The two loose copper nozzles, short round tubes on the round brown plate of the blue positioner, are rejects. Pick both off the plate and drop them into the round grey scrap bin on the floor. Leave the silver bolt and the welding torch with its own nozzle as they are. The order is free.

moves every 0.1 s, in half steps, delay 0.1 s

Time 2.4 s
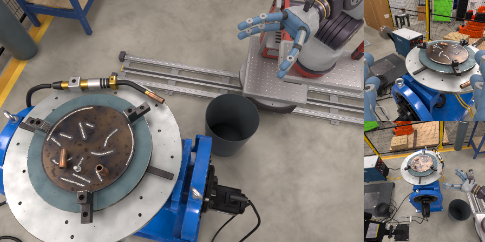C566 R545620351418520446445502584126t518426647i518574647m482574647r482426647e661571442

hold
B500498501
B500494504
B500487507
B500479511
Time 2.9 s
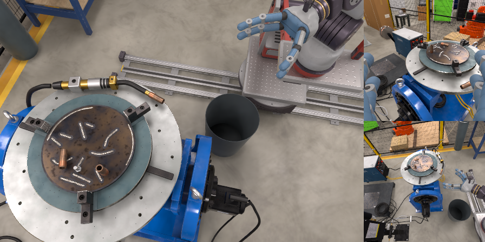C566 R543620350419520445444502583126t518426647i518574647m482574647r482426647e660571443

B500472515
B499466519
B499460522
B498454525
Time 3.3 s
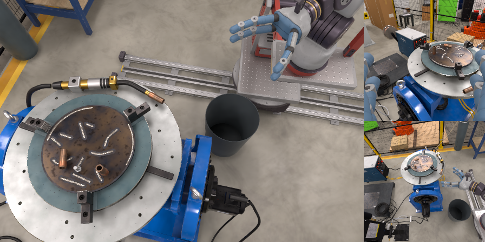C566 R538620348422520441440502580126t518426647i518574647m482574647r482426647e649571446

B497448528
B496443531
B494438533
B492435535
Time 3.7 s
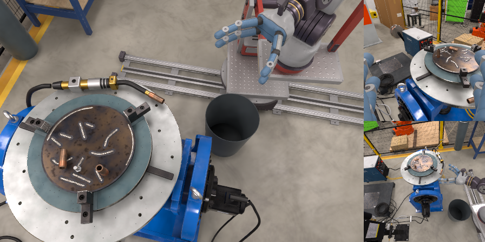C566 R529620345427520435433502575126t518426647i518574647m482574647r482426647e631571453

B490432537
B488429538
B485427539
B483426540
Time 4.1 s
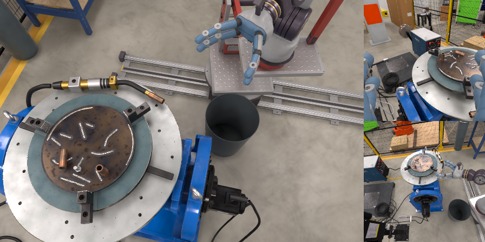C566 R516620344436520426425502566126t518426647i518574647m482574647r482426647e607571461

B481426541
B479427540
B476429540
B475431539
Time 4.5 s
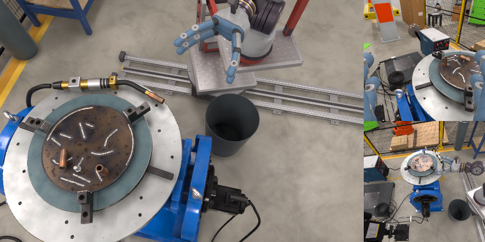C566 R507620344444520420418502558126t518426647i518574647m482574647r482426647e582571471

B474433538
B474437536
B473441535
B474446532
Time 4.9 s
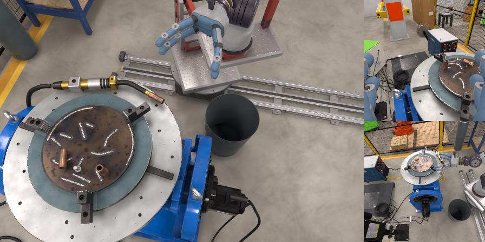C566 R496620346453520414412502548126t518426647i518574647m482574647r482426647e559571480

B475451530
B476456527
B477462525
B480467521
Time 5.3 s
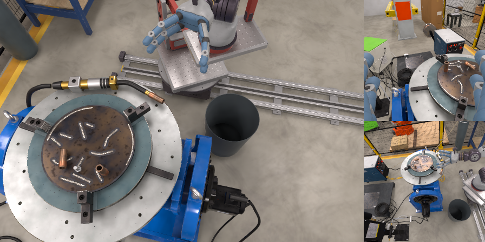C566 R490620349460520410409502541126t518426647i518574647m482574647r482426647e541571488

B484473517
B486479514
B489485510
B494490507
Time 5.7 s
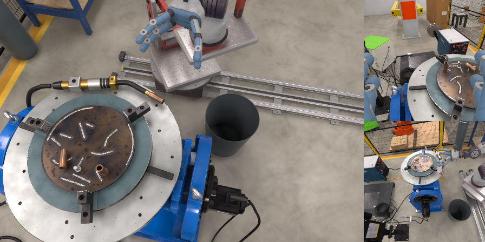C566 R487620351463520409407502538126t518426647i518574647m482574647r482426647e532571492

hold
hold
hold
hold
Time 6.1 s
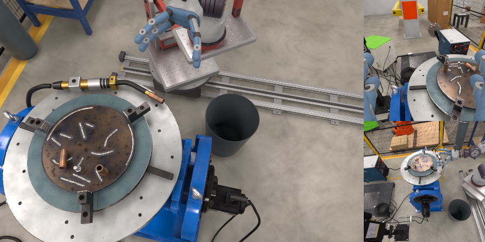C566 R487620351464520409407502537126t518426647i518574647m482574647r482426647e531571492

hold
R492508480t500503500i500497500m500497500r500503500
R484516461501502503500t500507500i500493500m500493500r500507500
R471528437502504505500t500510500i500490500m500490500r500510500
R462532423502504505500t500511500i500490500m500490500r500510500
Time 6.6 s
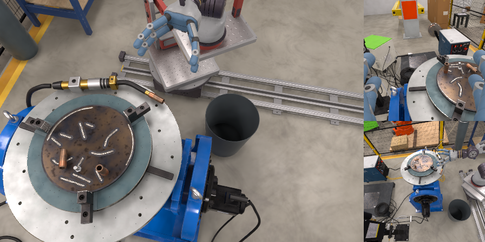C566 R485622345463520409407501538121t518431647i518568647m482568647r482432647e528567481

R453538414504504506500t500509500i500490500m500490500r500510500
R448534416503504508500t500507500i500490500m500490500r500510500
R442534418501504507500t500505500i500489500m500489500r500511500
R436534422501502507500t500505500i500489500m500489500r500511500
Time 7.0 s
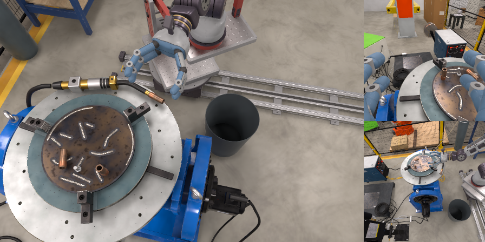C566 R473630326459520411409495541095t518443647i518554647m482554647r482446647e522564456

R430530425501500507500t500506500i500489500m500489500r500511500
R426528428502500505500t500507500i500489500m500489500r500511500
R427530430507500499500t500508500i500489500m500489500r500511500
R431534432514502494500t500508500i500496500m500496500r500504500
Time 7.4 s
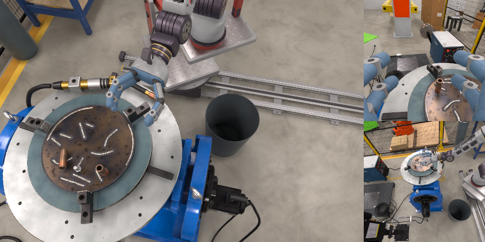C566 R458636310459521411409491540074t518451647i518541647m482541647r482459647e513567436

R438536445521502488500t500509500i500495500m500495500r500505500
R450538457527502482500t500509500
R460536469530504479500t500501499i500494499m500494499r500506499
R464536473532504480500t500512498i500478495m500478495r500522495
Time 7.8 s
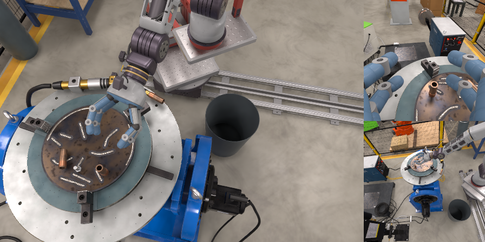C566 R447645301461541418409494541059t518461647i518536647m482536647r482464647e507570425

R469534478529504481500t500502500i500499500m500499500r500501500
R470534480529506481500i500505501m500505501r500495501
R470534479530506479500t500497501
R470532480530506479500
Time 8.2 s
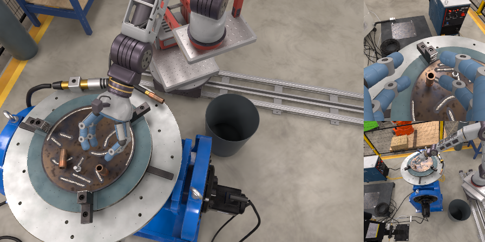C566 R442652297464560429410497543053t518464647i518533647m482533647r482467647e501574417

R470530480529506483500
R473528482525504486500
R478522485520504487500
R485514490513504491500
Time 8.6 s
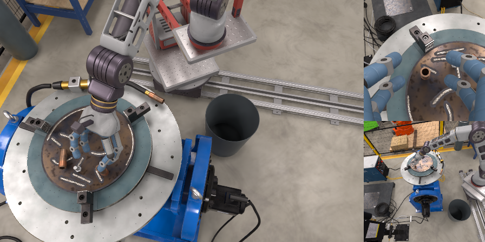C566 R436658294471577443411500546057t518464647i518536647m482536647r482464647e495580407

hold
R498502499
R500500500
hold
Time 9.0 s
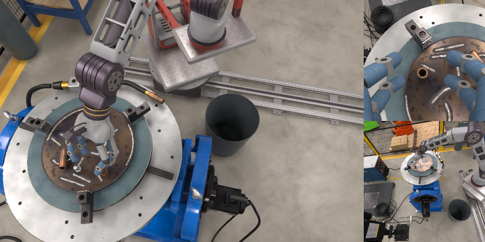C566 R435660293472580447412500547057t518464647i518536647m482536647r482464647e494582405

R501504498t500502500i500498500m500498500r500502500
R501518494t500506500i500495500m500495500r500505500
R502536487500498500500t500509500i500491500m500491500r500509500
R498548486t500506500i500495500m500495500r500505500
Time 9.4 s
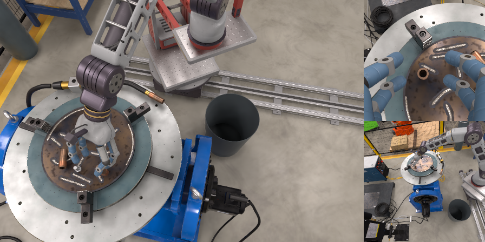C566 R435664291472580447411500546044t518470647i518531647m482531647r482469647e494583404

R497550487t500506500i500494500m500494500r500506500
R496546489t500505499i500494499m500494499r500506499
R497536492t500513496i500481494m500481494r500519494
R498526495t500501500i500498500m500498500r500502500
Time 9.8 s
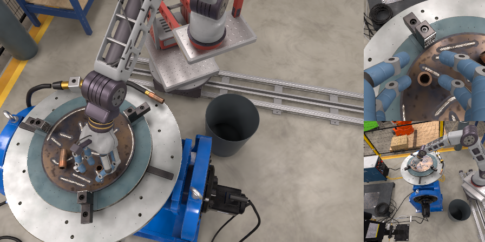C566 R434672289472580447411500546029t518477646i518523646m482523646r482477646e492586400

R499520497t500497501i500503501m500503501
R498510499r500492503
Rr500496501
hold
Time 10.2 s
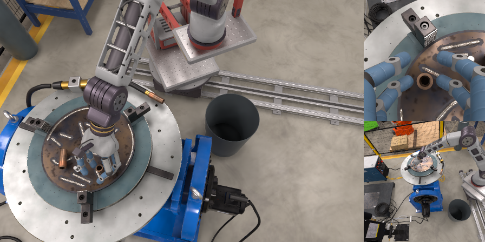C566 R434675289472580447411500546035t518475647i518525646m482525646r482475647e491587399

R500500500502500501500
hold
hold
R500498500t500502500i500499500m500499500r500502500
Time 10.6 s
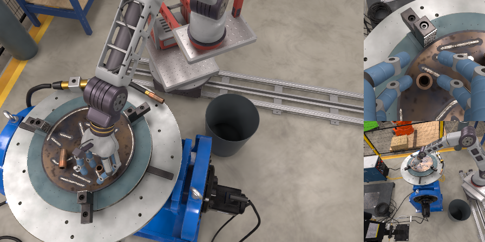C566 R434675289472580447411500546035t518475647i518525646m482525646r482475647e491587398

Rt500505500i500495500m500495500r500505500
Rt500505500r500505500
Rt500505500i500495500m500495500r500505500
Rt500505500i500495500m500495500r500505500
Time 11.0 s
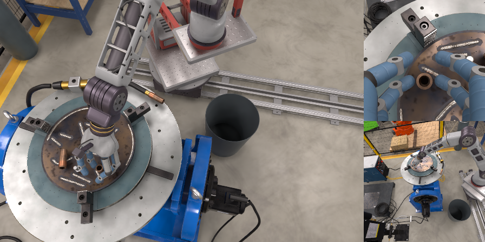C566 R434675289472580447411500546025t518480647i518521646m482521646r482479647e491587398

Rt500505500i500495500m500495500r500505500
Rt500505500i500495500m500495500r500505500
Rt500505500i500495500m500495500r500506500
Rt500505500i500495500m500501500r500501500
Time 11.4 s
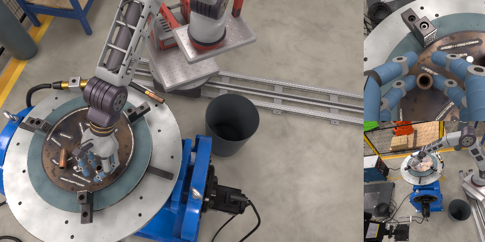C566 R434675289472580447411500546013t518486647i518515646m482517647r482483647e491587398

Rt500505500i500495500m500501500r500500499
R500500500t500505500i500495500
Rt500505500i500495500
Rt500505500i500495500
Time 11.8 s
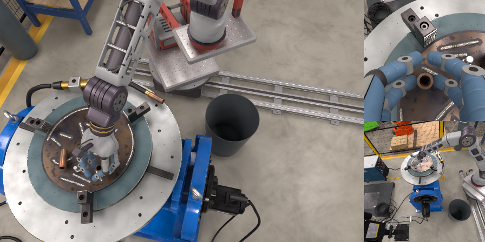C566 R434675289472580447411500546000t518493647i518509647m482518647r482483647e491587399

Ri500495500
Rt500503499i500495498m500494498r500505499
Rt500512493i500482490m500479491r500519492
Rt500507496i500490494m500487495r500512496
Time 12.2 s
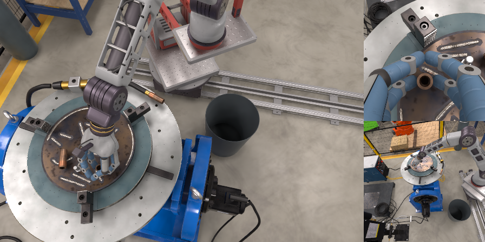C566 R434675289472580447411500546000t518495646i518507646m482516646r482484646e491587399

Rt500502499i500497499m500496499r500504499
Rt500501499i500498499m500496499r500504499
Rt500501499
hold
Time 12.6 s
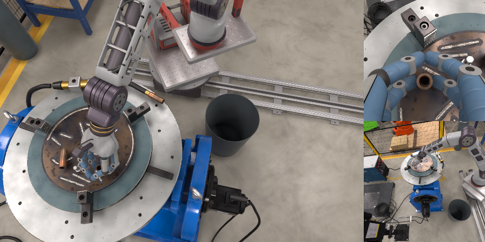C566 R434675289472580447411500546000t518494646i518507646m482516647r482484647e491587398

R500498500
R500494500
R500488500
R500478500
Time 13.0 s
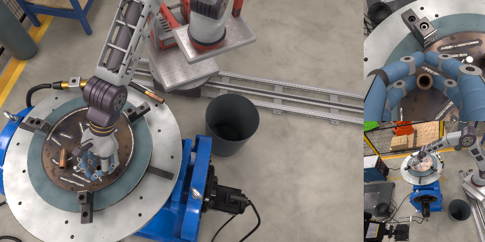C566 R434674289472580447411500546000t518494646i518507646m482516647r482484647e491587399

R502466501
R503452504
R503444504
R504444506
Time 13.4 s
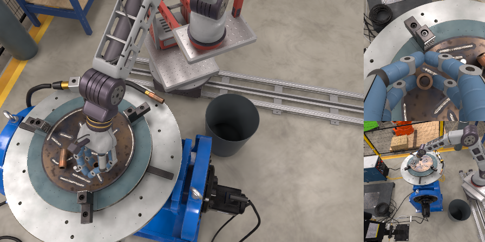C566 R434665289472580447411499546000t518494646i518507646m482516647r482484647e493584402

R505452509
R504470506
hold
hold
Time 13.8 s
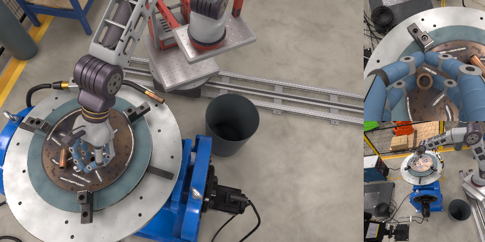C566 R435658290472580447411500546000t518494646i518507646m482516647r482484647e494582404

hold
hold
R523496503500496500500
R552490508502490501500t500503499
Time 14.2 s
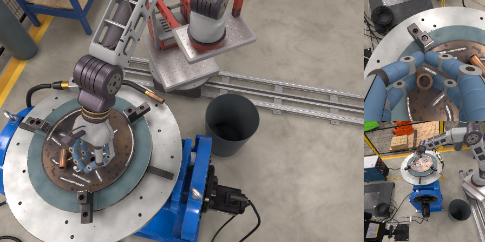C566 R438658291473580447411499545000t518494646i518507646m482516647r482484647e495582404

R583484512501486503500
R599486516503482504500
R612488517503478504500i500496498
R614492518503478504500t500502499
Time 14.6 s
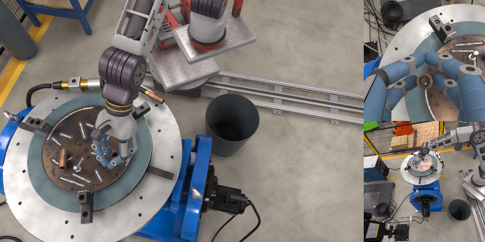C566 R459655294478580445405496532000t518494646i518507646m482516647r482484647e504576411

R615498521503478504500
R614502523503476504500
R614506523503476504500i500497499
R614510523503474504500
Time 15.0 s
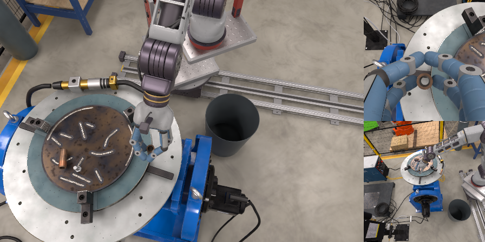C566 R480655298483580443402493518000t518494646i518507646m482516647r482484647e512572419

R613516525503474504500t500502499
R612522526503474504500
R611526528503474504500
R608532529503474504500
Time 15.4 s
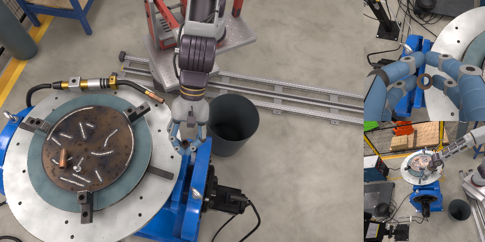C566 R506661304492581442401489498000t518494646i518507646m482516647r482484647e518569424

R606536530503472504500
R604540529503472504500
R602546533503472504500
R601550535501474503500
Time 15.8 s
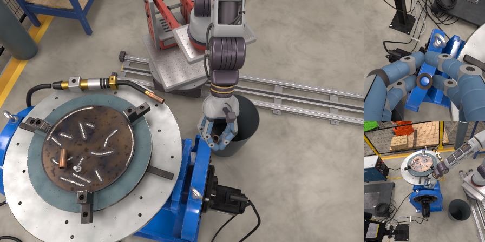C566 R525668309500582442403486480000t518494646i518507646m482516647r482484647e523569426

R596556536501474503500
R590560538501474503500
R587566541503476504500
R584570542502476501500
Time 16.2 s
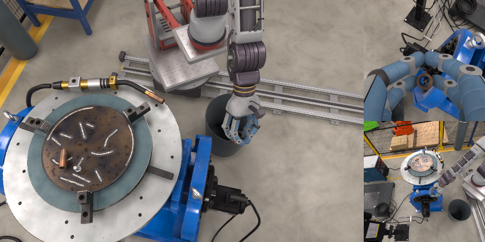C566 R547682318509582444409483462000t518494646i518507646m482516647r482484647e527569424

R579576544502478501500
R571578546502480501500
R566580546503482499500
R559580547503484499500
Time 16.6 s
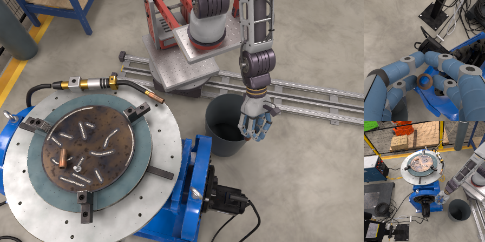C566 R559696326515583446415484450000t518494646i518507646m482516647r482484647e533572418

R556586550504486497500
R552592553504488497500
R545596554504490497500
R538596554504490497500
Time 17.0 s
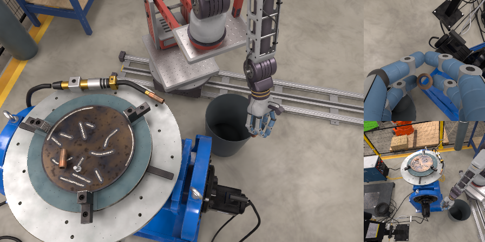C566 R570715337521584450419486443000t518494646i518507646m482516647r482484647e541578407

R529598554505492498500
R523600556506494496500
R516600557506498496500
R514600558504498496500
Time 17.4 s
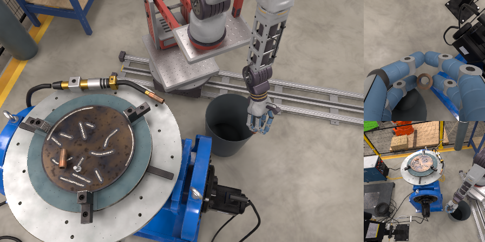C566 R575736348525585454421490439000t518494646i518507646m482516647r482484647e552590394

R509602558506500496500
R506602559
R502602559505500498500
R500602558505500498500
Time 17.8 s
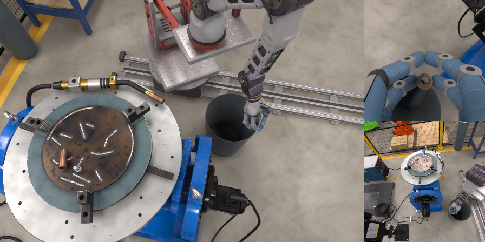C566 R577757360526586457421493439000t518494646i518507646m482516647r482484647e564609381

R497602556506502496500
R494600557
R489600557504502497500
R489602557
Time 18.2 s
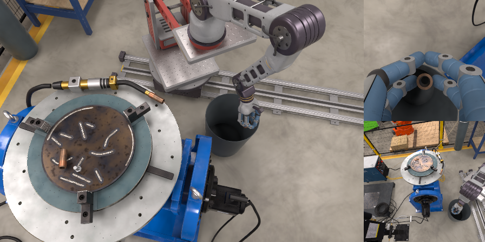C566 R576781374527587460420497440000t518494646i518507646m482516647r482484647e575635372

R488602556503502499500
R486602556502502496500
R482598554
R480592550500502496500
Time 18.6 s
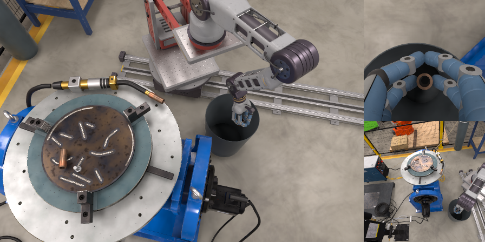C566 R573802385529587460420499440000t518494646i518507646m482516647r482484647e582664369

R483570539
R488550528499502497500
R495526515
R497510505
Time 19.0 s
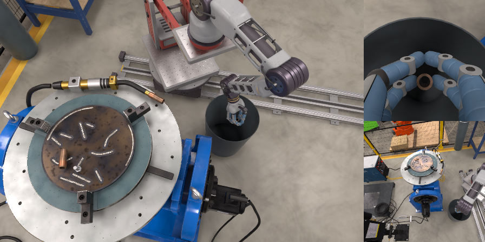C566 R571811390530586459419500441000t518494646i518507646m482516647r482484647e584680371

hold
hold
hold
hold
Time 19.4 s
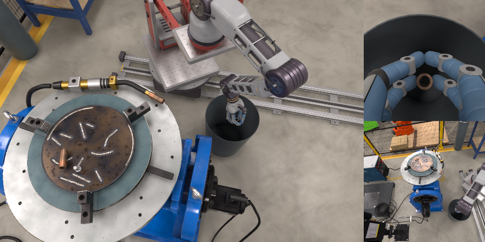C566 R571811390530586459419500441000t518494646i518507646m482516647r482484647e584680371

hold
Rt500499500i500500499m500498499r500502499
Rt500490501i500509501m500503500r500496500
Rt500482501i500517501m500508500r500492500
Rt500483500i500517501m500509500r500491500
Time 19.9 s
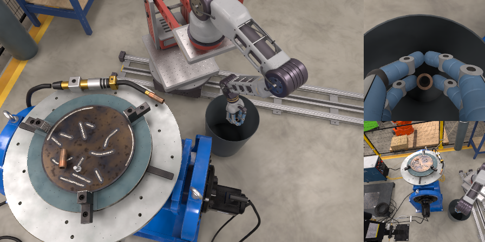C566 R571811390530586459419500441006t518489647i518511646m482518647r482482647e584680371

Rm500507500
Rm500503500r500497500
Rt500499500
hold
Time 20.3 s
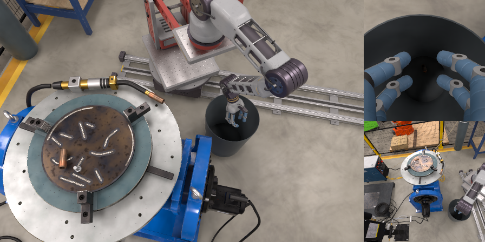C566 R571811390530586459419500441035t518475646i518525647m482525647r482474647e584680371

hold
hold
R505478489502500501500t500497500i500503500m500503500r500497500
R510454476504500500500t500494500i500506500m500506500r500494500
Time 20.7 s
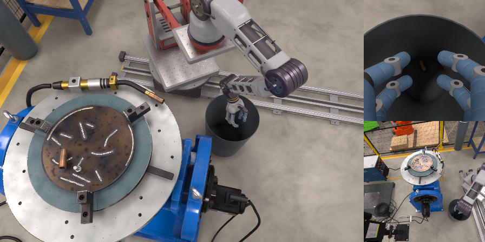C566 R571811390530587460419500441035t518475646i518526647m482525647r482474647e584678370

R514430462505498498500t500490500i500509500m500510500r500491500
R517414457506496496500t500489500i500511500m500511500r500489500
R518402451505494498500t500489500i500512500m500512500r500488500
R516400450504492497500t500489500i500512500m500512500r500488500
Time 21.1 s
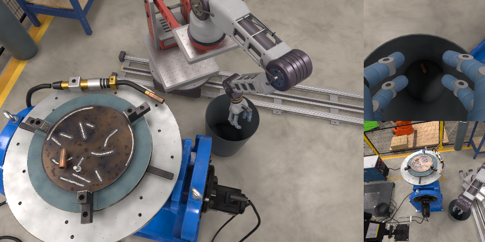C566 R574795382531587463420503440056t518463647i518535647m482536647r482465647e576654367

R512400448501490498500r500491500
R509400446501490498500
R506400447498490499500
R503400448497488501500
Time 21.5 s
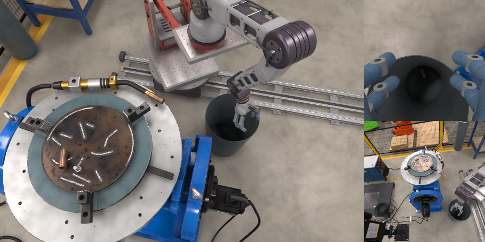C566 R576774371535587466424505435074t518455647i518545647m482545647r482455647e564626370

R502400447494488504500i500501500
R500398446491488505500
R496400449490488506500
R492400449492488507500
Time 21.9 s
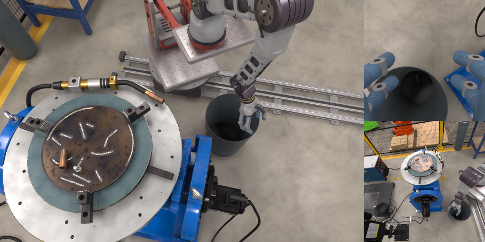C566 R576751359535586464431498428075t518454647i518546647m482546647r482454647e554602382

R488400447491490509500
R485398448488490510500
R483400449488492512500
R478402449488496514500
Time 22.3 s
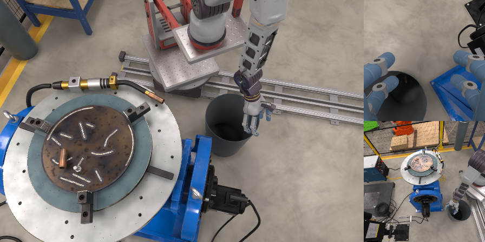C566 R573732350533586461436489424075t518454647i518546647m482546647r482454647e544585397

R473402451488500514500
R468404453489504513500
R460406454491508513500
R454408453494512513500
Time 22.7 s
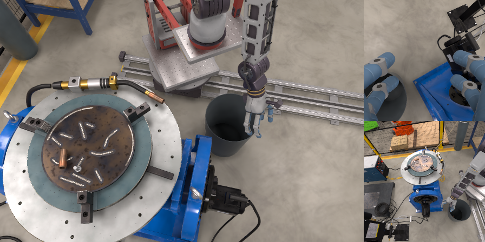C566 R567712340524585454437477425075t518454647i518546647m482546647r482454647e537575413

R446412455494516513500
R437416456495522511500
R429420458497528510500
R422426459498532508500
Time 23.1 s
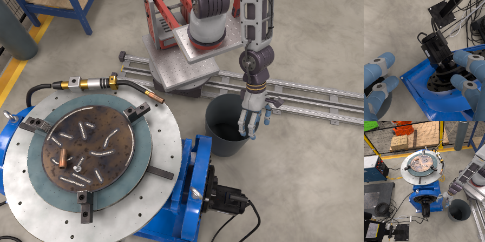C566 R553693330509585448429469437075t518454647i518546647m482546647r482454647e531570424

R417432461499534506500
R413438464499536506500
R411444467500538504500
R412450470499538502500
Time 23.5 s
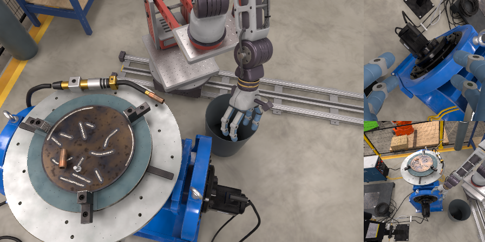C566 R537681323495585448418466454075t518454647i518546647m482546647r482454647e527568428

R413456473499540502500
R417460474499540502500
R416464476499540502500
R415466478498538499500
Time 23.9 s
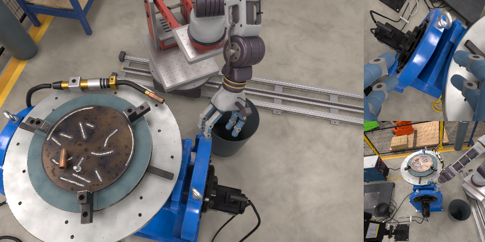C566 R517671317478585452408466482075t518454647i518546647m482546647r482454647e524568427

R415468478496538498500
R416470481496538498500
R416474481496540498500
R414476480496540498500
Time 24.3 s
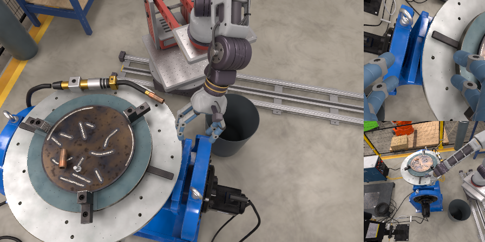C566 R499665313468585458406468508075t518454647i518546647m482546647r482454647e521569424

R413478482496538500500
R414478484496538500500
R414480484495538497500
R414484484493538496500
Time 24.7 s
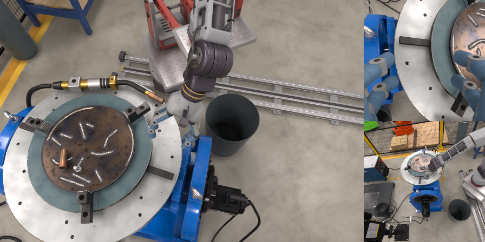C566 R480660310459584465411471535075t518454647i518546647m482546647r482454647e517572418

R413488486492538498500
R413488486494538499500
R413492486492538498500
R413494486492538498500
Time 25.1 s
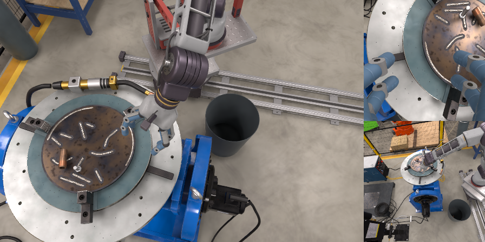C566 R462658307452584473423475559075t518454647i518546647m482546647r482454647e511575411

R411496487490536497500
R411500487490536497500
R410504489490536497500
R411506487490538497500
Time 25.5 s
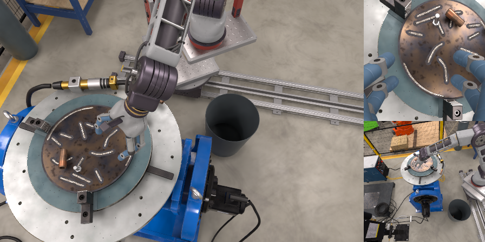C566 R446658305449583480439481577075t518454647i518546647m482546647r482454647e504580403

R408508488489538499500
R407512490487536498500
R406514491487536498500
R406516491487536498500
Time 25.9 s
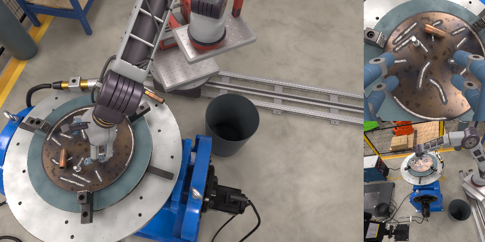C566 R424660303446583488464490593075t518454647i518546647m482546647r482454647e495588395

R411520491487534500500
R417518492487530500500
R436514495490522502500
R457510497493514501500
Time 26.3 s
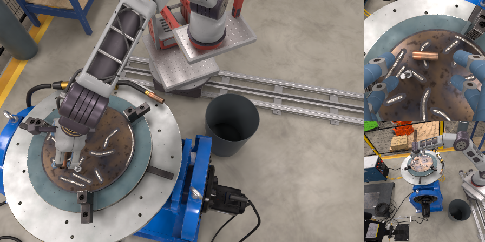C566 R407663302445583493485498599075t518454647i518546647m482546647r482454647e485597389

R480504499
R493502501499502502500
R500500500
hold
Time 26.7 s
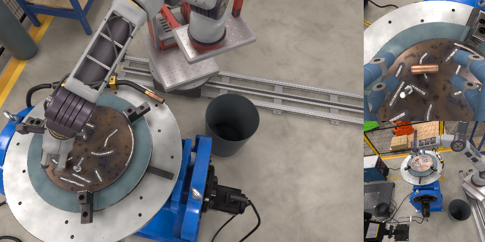C566 R404664302444582493488500599075t518454647i518546647m482546647r482454647e484599388

hold
hold
R489518499499498493500
R477538497501498485500
R470560497503496481500
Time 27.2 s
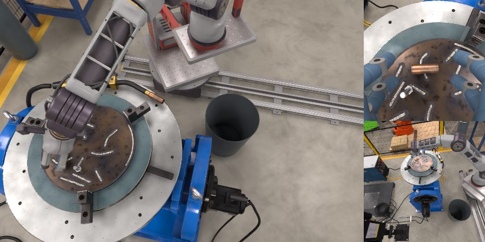C566 R403666302446584493487500599075t518454647i518546647m482546647r482454647e481601387

R477568497502496483500
R482564500501498489500
R489552499
R494538499
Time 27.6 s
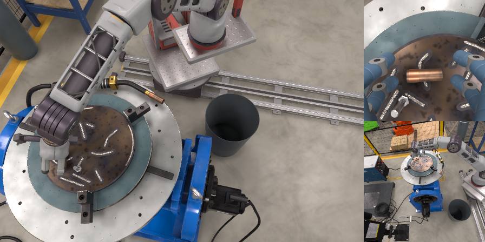C566 R399680301455589493485500599075t518454647i518546647m482546647r482454647e476608384

R496526500
R498512499
hold
R500500500
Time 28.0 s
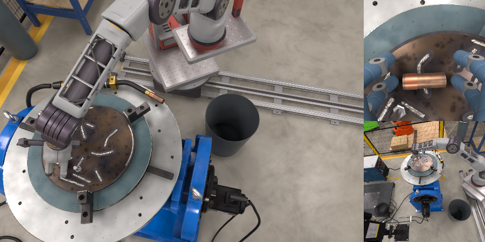C566 R398684301455589493485500599075t518454647i518546647m482546647r482454647e475609383

hold
Rt500502500i500499500m500498500r500501500
Rt500505500i500496500m500495500r500505500
R498498499
Rt500505500i500495500m500495500r500505500
Rt500505500i500495500m500495500r500505500
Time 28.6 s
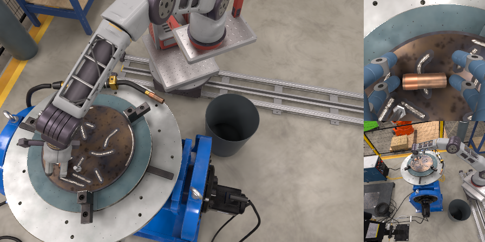C566 R398684301455589493485500599067t518459647i518542647m482541647r482459647e475609383

Rt500505500i500495500m500495500r500505500
Rt500505500i500495500m500495500r500505500
Rt500505500i500495500m500495500r500505500
Rt500505500i500495500m500495500r500505500
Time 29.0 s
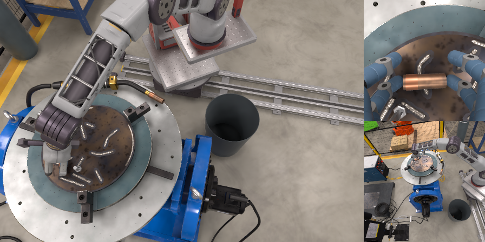C566 R398684301455589493485500599055t518465647i518536647m482536647r482464647e475609383

Rt500505500i500495500m500495500r500505500
Rt500505500i500495500m500495500r500505500
Rt500505500i500494500m500495500r500505500
Rt500505500i500494500m500499500r500501500
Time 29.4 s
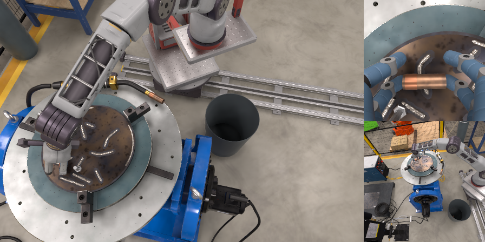C566 R398684301455589493485500599043t518472647i518531647m482532647r482467647e475609383

Rt500505500i500494500
Rt500505500i500494500
Rt500505500i500494500
Rt500505500i500494500
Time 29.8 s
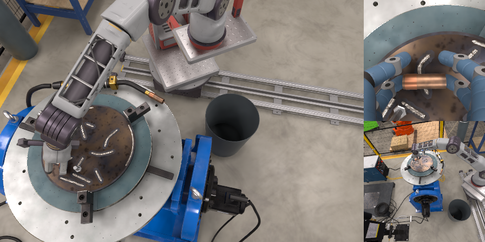C566 R398684301455589493485500599030t518478647i518524647m482532647r482467647e475609383

Rt500505500i500494500
Rt500505500i500494500
Rt500505500i500494500
Rt500505500i500494500
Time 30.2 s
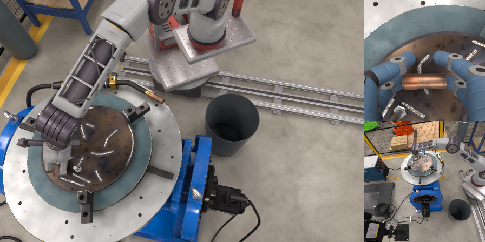C566 R398684301455589493485500599018t518483647i518518647m482532647r482467647e475609383

Rt500505500i500494500
Rt500505500i500494500
Rt500505500i500494500
Rt500505500i500494500
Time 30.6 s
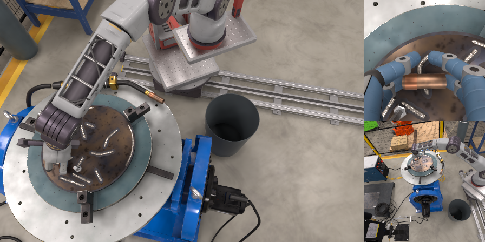C566 R398684301455589493485500599006t518490647i518511647m482532647r482467647e475609383

R500496500t500505500i500494499
R500488500t500502499i500495498m500495499r500505499
R500476500t500511494i500482490m500480494r500521494
R502464501t500514492i500478487m500474492r500526492
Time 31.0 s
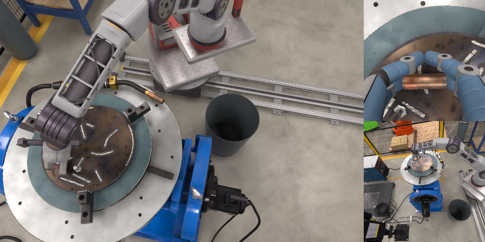C566 R398682301455589493485500599000t518493646i518506647m482532647r482468647e475609384

R504452502t500507496i500488494m500486497r500514497
R506444501t500499500i500498499m500496500r500504500
R509446500
R511454501i500499499
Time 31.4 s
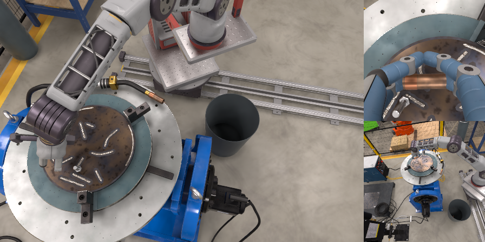C566 R399672301455589493485500599000t518493646i518505646m482531646r482469646e477606385

R506470501t500501499i500498499m500495499r500505499
hold
hold
hold
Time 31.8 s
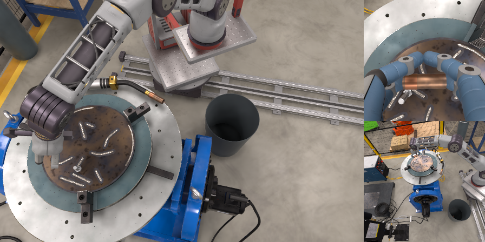C566 R400667301455589493485500599000t518492645i518506646m482531646r482469646e477605386

hold
Ri500497499
Rt500502500
hold
hold
hold
Rt500502499
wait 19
R524494501504492500500
R552486503509484500500
R582478505511474501500
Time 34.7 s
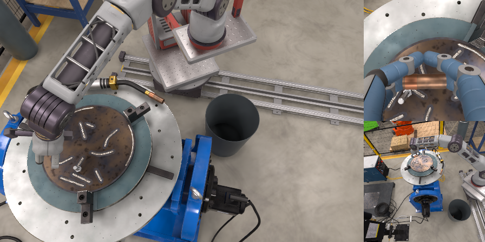C566 R405666301455589493480497598000t518493646i518506646m482531646r482469646e480602387

R599476507513468500500
R612474509513464500500
R612476509513464502500
R611476510510462503500
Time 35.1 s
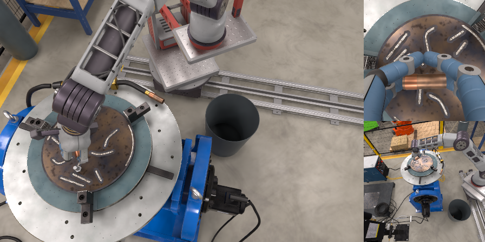C566 R424662303456589491460490591000t518493646i518506646m482531646r482469646e493590394

R611478510510462503500
R612482513508462502500
R610488512508462502500
R608490516508462502500
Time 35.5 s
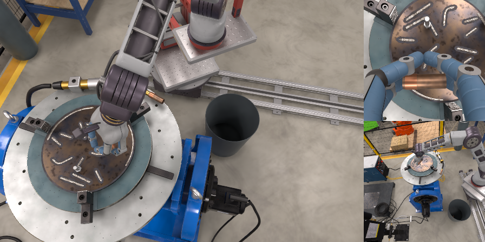C566 R447658305457589484437483576000t518493646i518506646m482531646r482468646e504581403

R608496516506460501500
R608498516504460502500
R606504515504462502500
R606508517504462502500
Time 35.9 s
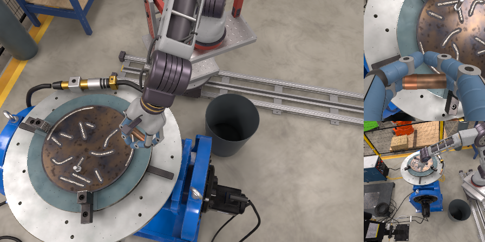C566 R472657308461589475417478551000t518493646i518506646m482531646r482468646e513574412

R605512518504460500500
R605516518503460499500
R605522518502460501500
R604524520500460500500
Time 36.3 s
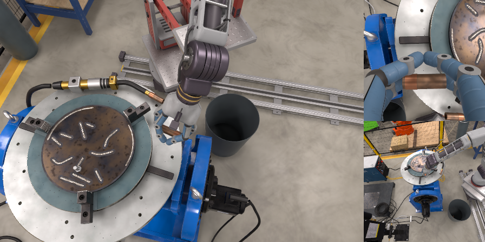C566 R494661311468589467406476525000t518493646i518506646m482531646r482468646e520571420

R603528522500460500500
R602532524501462498500
R601538526501462498500
R600540527499460497500
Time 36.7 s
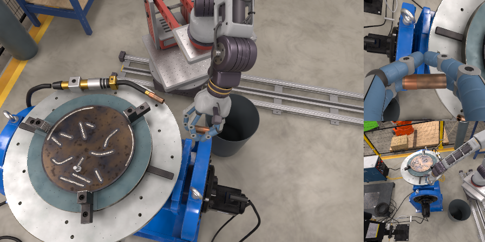C566 R513666315477589460403476502000t518493646i518506646m482531646r482468646e524569425

R600546527498460499500
R599550529499462497500
R596554532497462496500
R590558534498462495500
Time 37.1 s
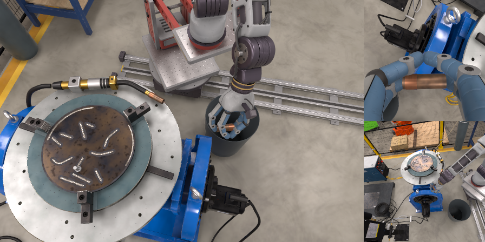C566 R534676321489588454406476475000t518493646i518506646m482531646r482468646e528569427

R588564535498464495500
R584570537499468493500
R581576540499470493500
R572580540500472491500
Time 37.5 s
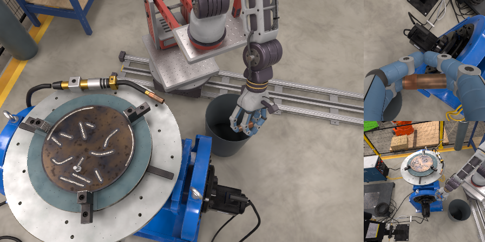C566 R553690328504588452414478453000t518493646i518506646m482531646r482468646e532570423

R563582540502476492500
R545564531501484494500
R529546523503492495500
R518534518503496495500
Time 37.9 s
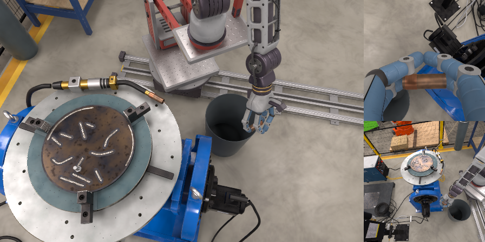C566 R565704335515587454421482441000t518493646i518506646m482531646r482468646e536573416

R516534517502496496500
R516532517499494497500
R516530517499496497500
R519548525502496496500
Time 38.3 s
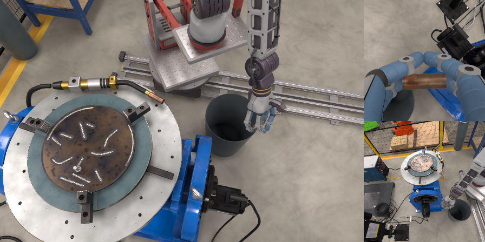C566 R568711339519587455423485438000t518493646i518506646m482531646r482468646e539575412

R527576536504494493500
R529596546505494489500
R525602553508496488500
R521602553507498490500
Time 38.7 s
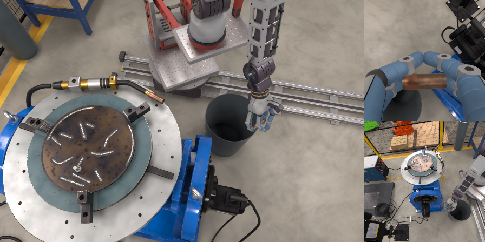C566 R573726346525587458424491435000t518493646i518506646m482531646r482468646e546584399

R516602553507500490500
R509604554506502492500
R507604553506504492500
R505604554505506494500
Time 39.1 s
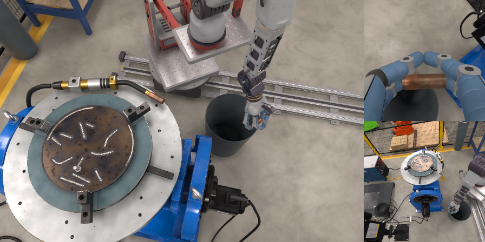C566 R577748357530588462424499435000t518493646i518506646m482531646r482468646e556601384

R500602554506506496500
R498602555505504498500
R496602554503506499500
R493602555
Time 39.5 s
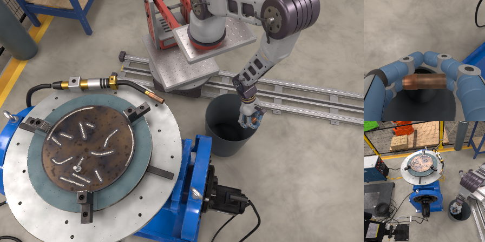C566 R577769368531588465421503438000t518493646i518506646m482531646r482468646e568625372

R490602555500504500500
R487602554499504502500
R484602555497504501500
R482600554495502502500
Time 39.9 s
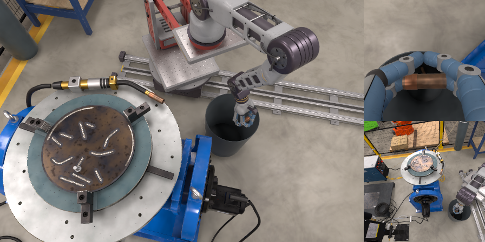C566 R574793381530588463419503441000t518493646i518506646m482531646r482468646e578654368

R482594549495500502500
R485576539495500502500
R486554529496500500500
R492530516
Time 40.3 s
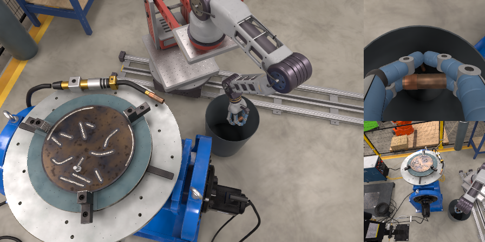C566 R571808388529587460419500442000t518493646i518506646m482531646r482468646e584678371

R496512507
hold
hold
hold
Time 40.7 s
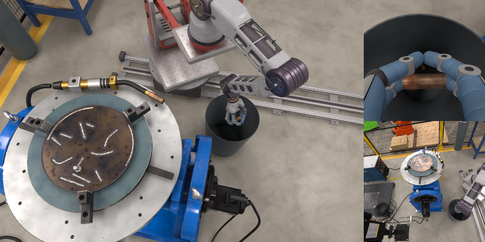C566 R571811390529587459419500441000t518493646i518506646m482531646r482468646e585680371

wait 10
Rt500499500i500499499m500496499r500504499
Rt500485502i500514502m500503500r500497500
Rt500474502i500532502m500511500r500489500
Rt500468500i500538500m500515500r500486500
Rt500474499i500529499m500513500r500487500
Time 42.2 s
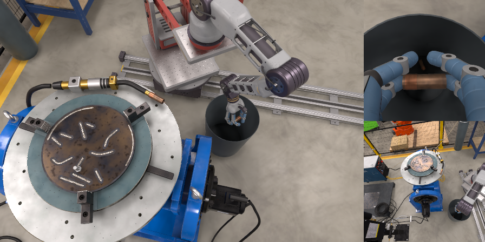C566 R571811390529587459419500441034t518474648i518524648m482537647r482463647e585680371

Rt500485499r500493500
Rm500502500r500498500
hold
hold
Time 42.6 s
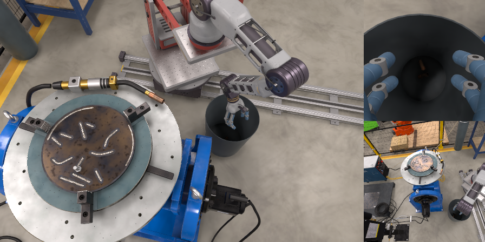C566 R571811390529587459419500441076t518454647i518546647m482546647r482454647e585680371

hold
hold
hold
hold
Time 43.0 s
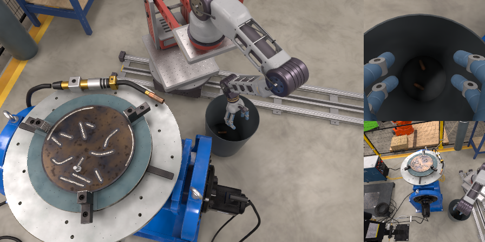C566 R571811390529587459419500441076t518454647i518546647m482546647r482454647e585680371

hold
R501476498t500497500i500503500m500503500r500497500
R503448495t500493500i500507500m500507500r500493500
R505418494t500490500i500510500m500510500r500490500
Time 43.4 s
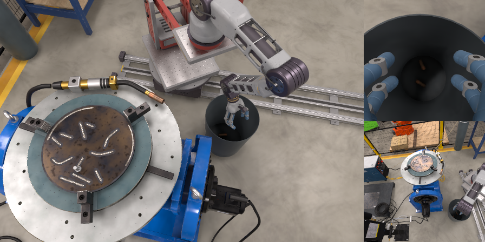C566 R571806389529587459419500441081t518451647i518548647m482548647r482451647e585675371

R505400494t500489500i500511500m500511500r500489500
R505394494t500489500i500512500m500512500r500489500
R504402493t500488500i500512500m500512500r500488500
R505428494t500489500i500512500m500512500r500488500
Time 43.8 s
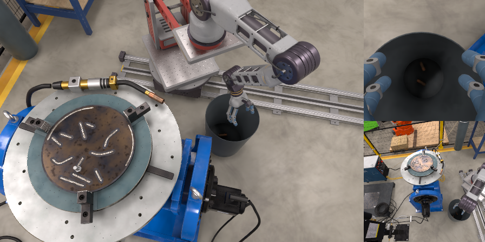C566 R572788388529587459419500441106t518439647i518561647m482561647r482440647e584652372

R504462496t500490500i500511500m500511500r500488500
Rt500493500
hold
Rm500501500
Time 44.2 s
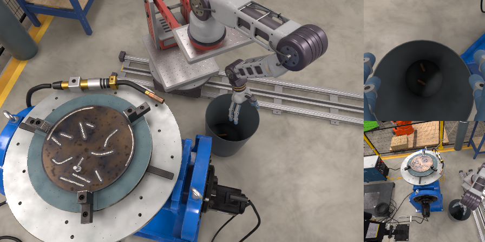C566 R572780388529587459419500441126t518426647i518574647m482574647r482426647e583646373

hold
hold
hold
hold
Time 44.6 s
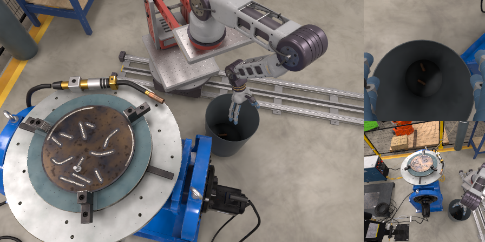C566 R572780388529587459419500441126t518425647i518574647m482574647r482426647e583646373

hold
hold
hold
hold
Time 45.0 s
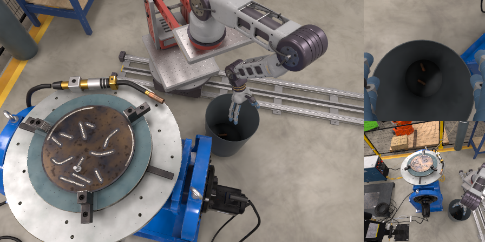C566 R572781388529587459419500441126t518425647i518574647m482574647r482426647e583646373

done
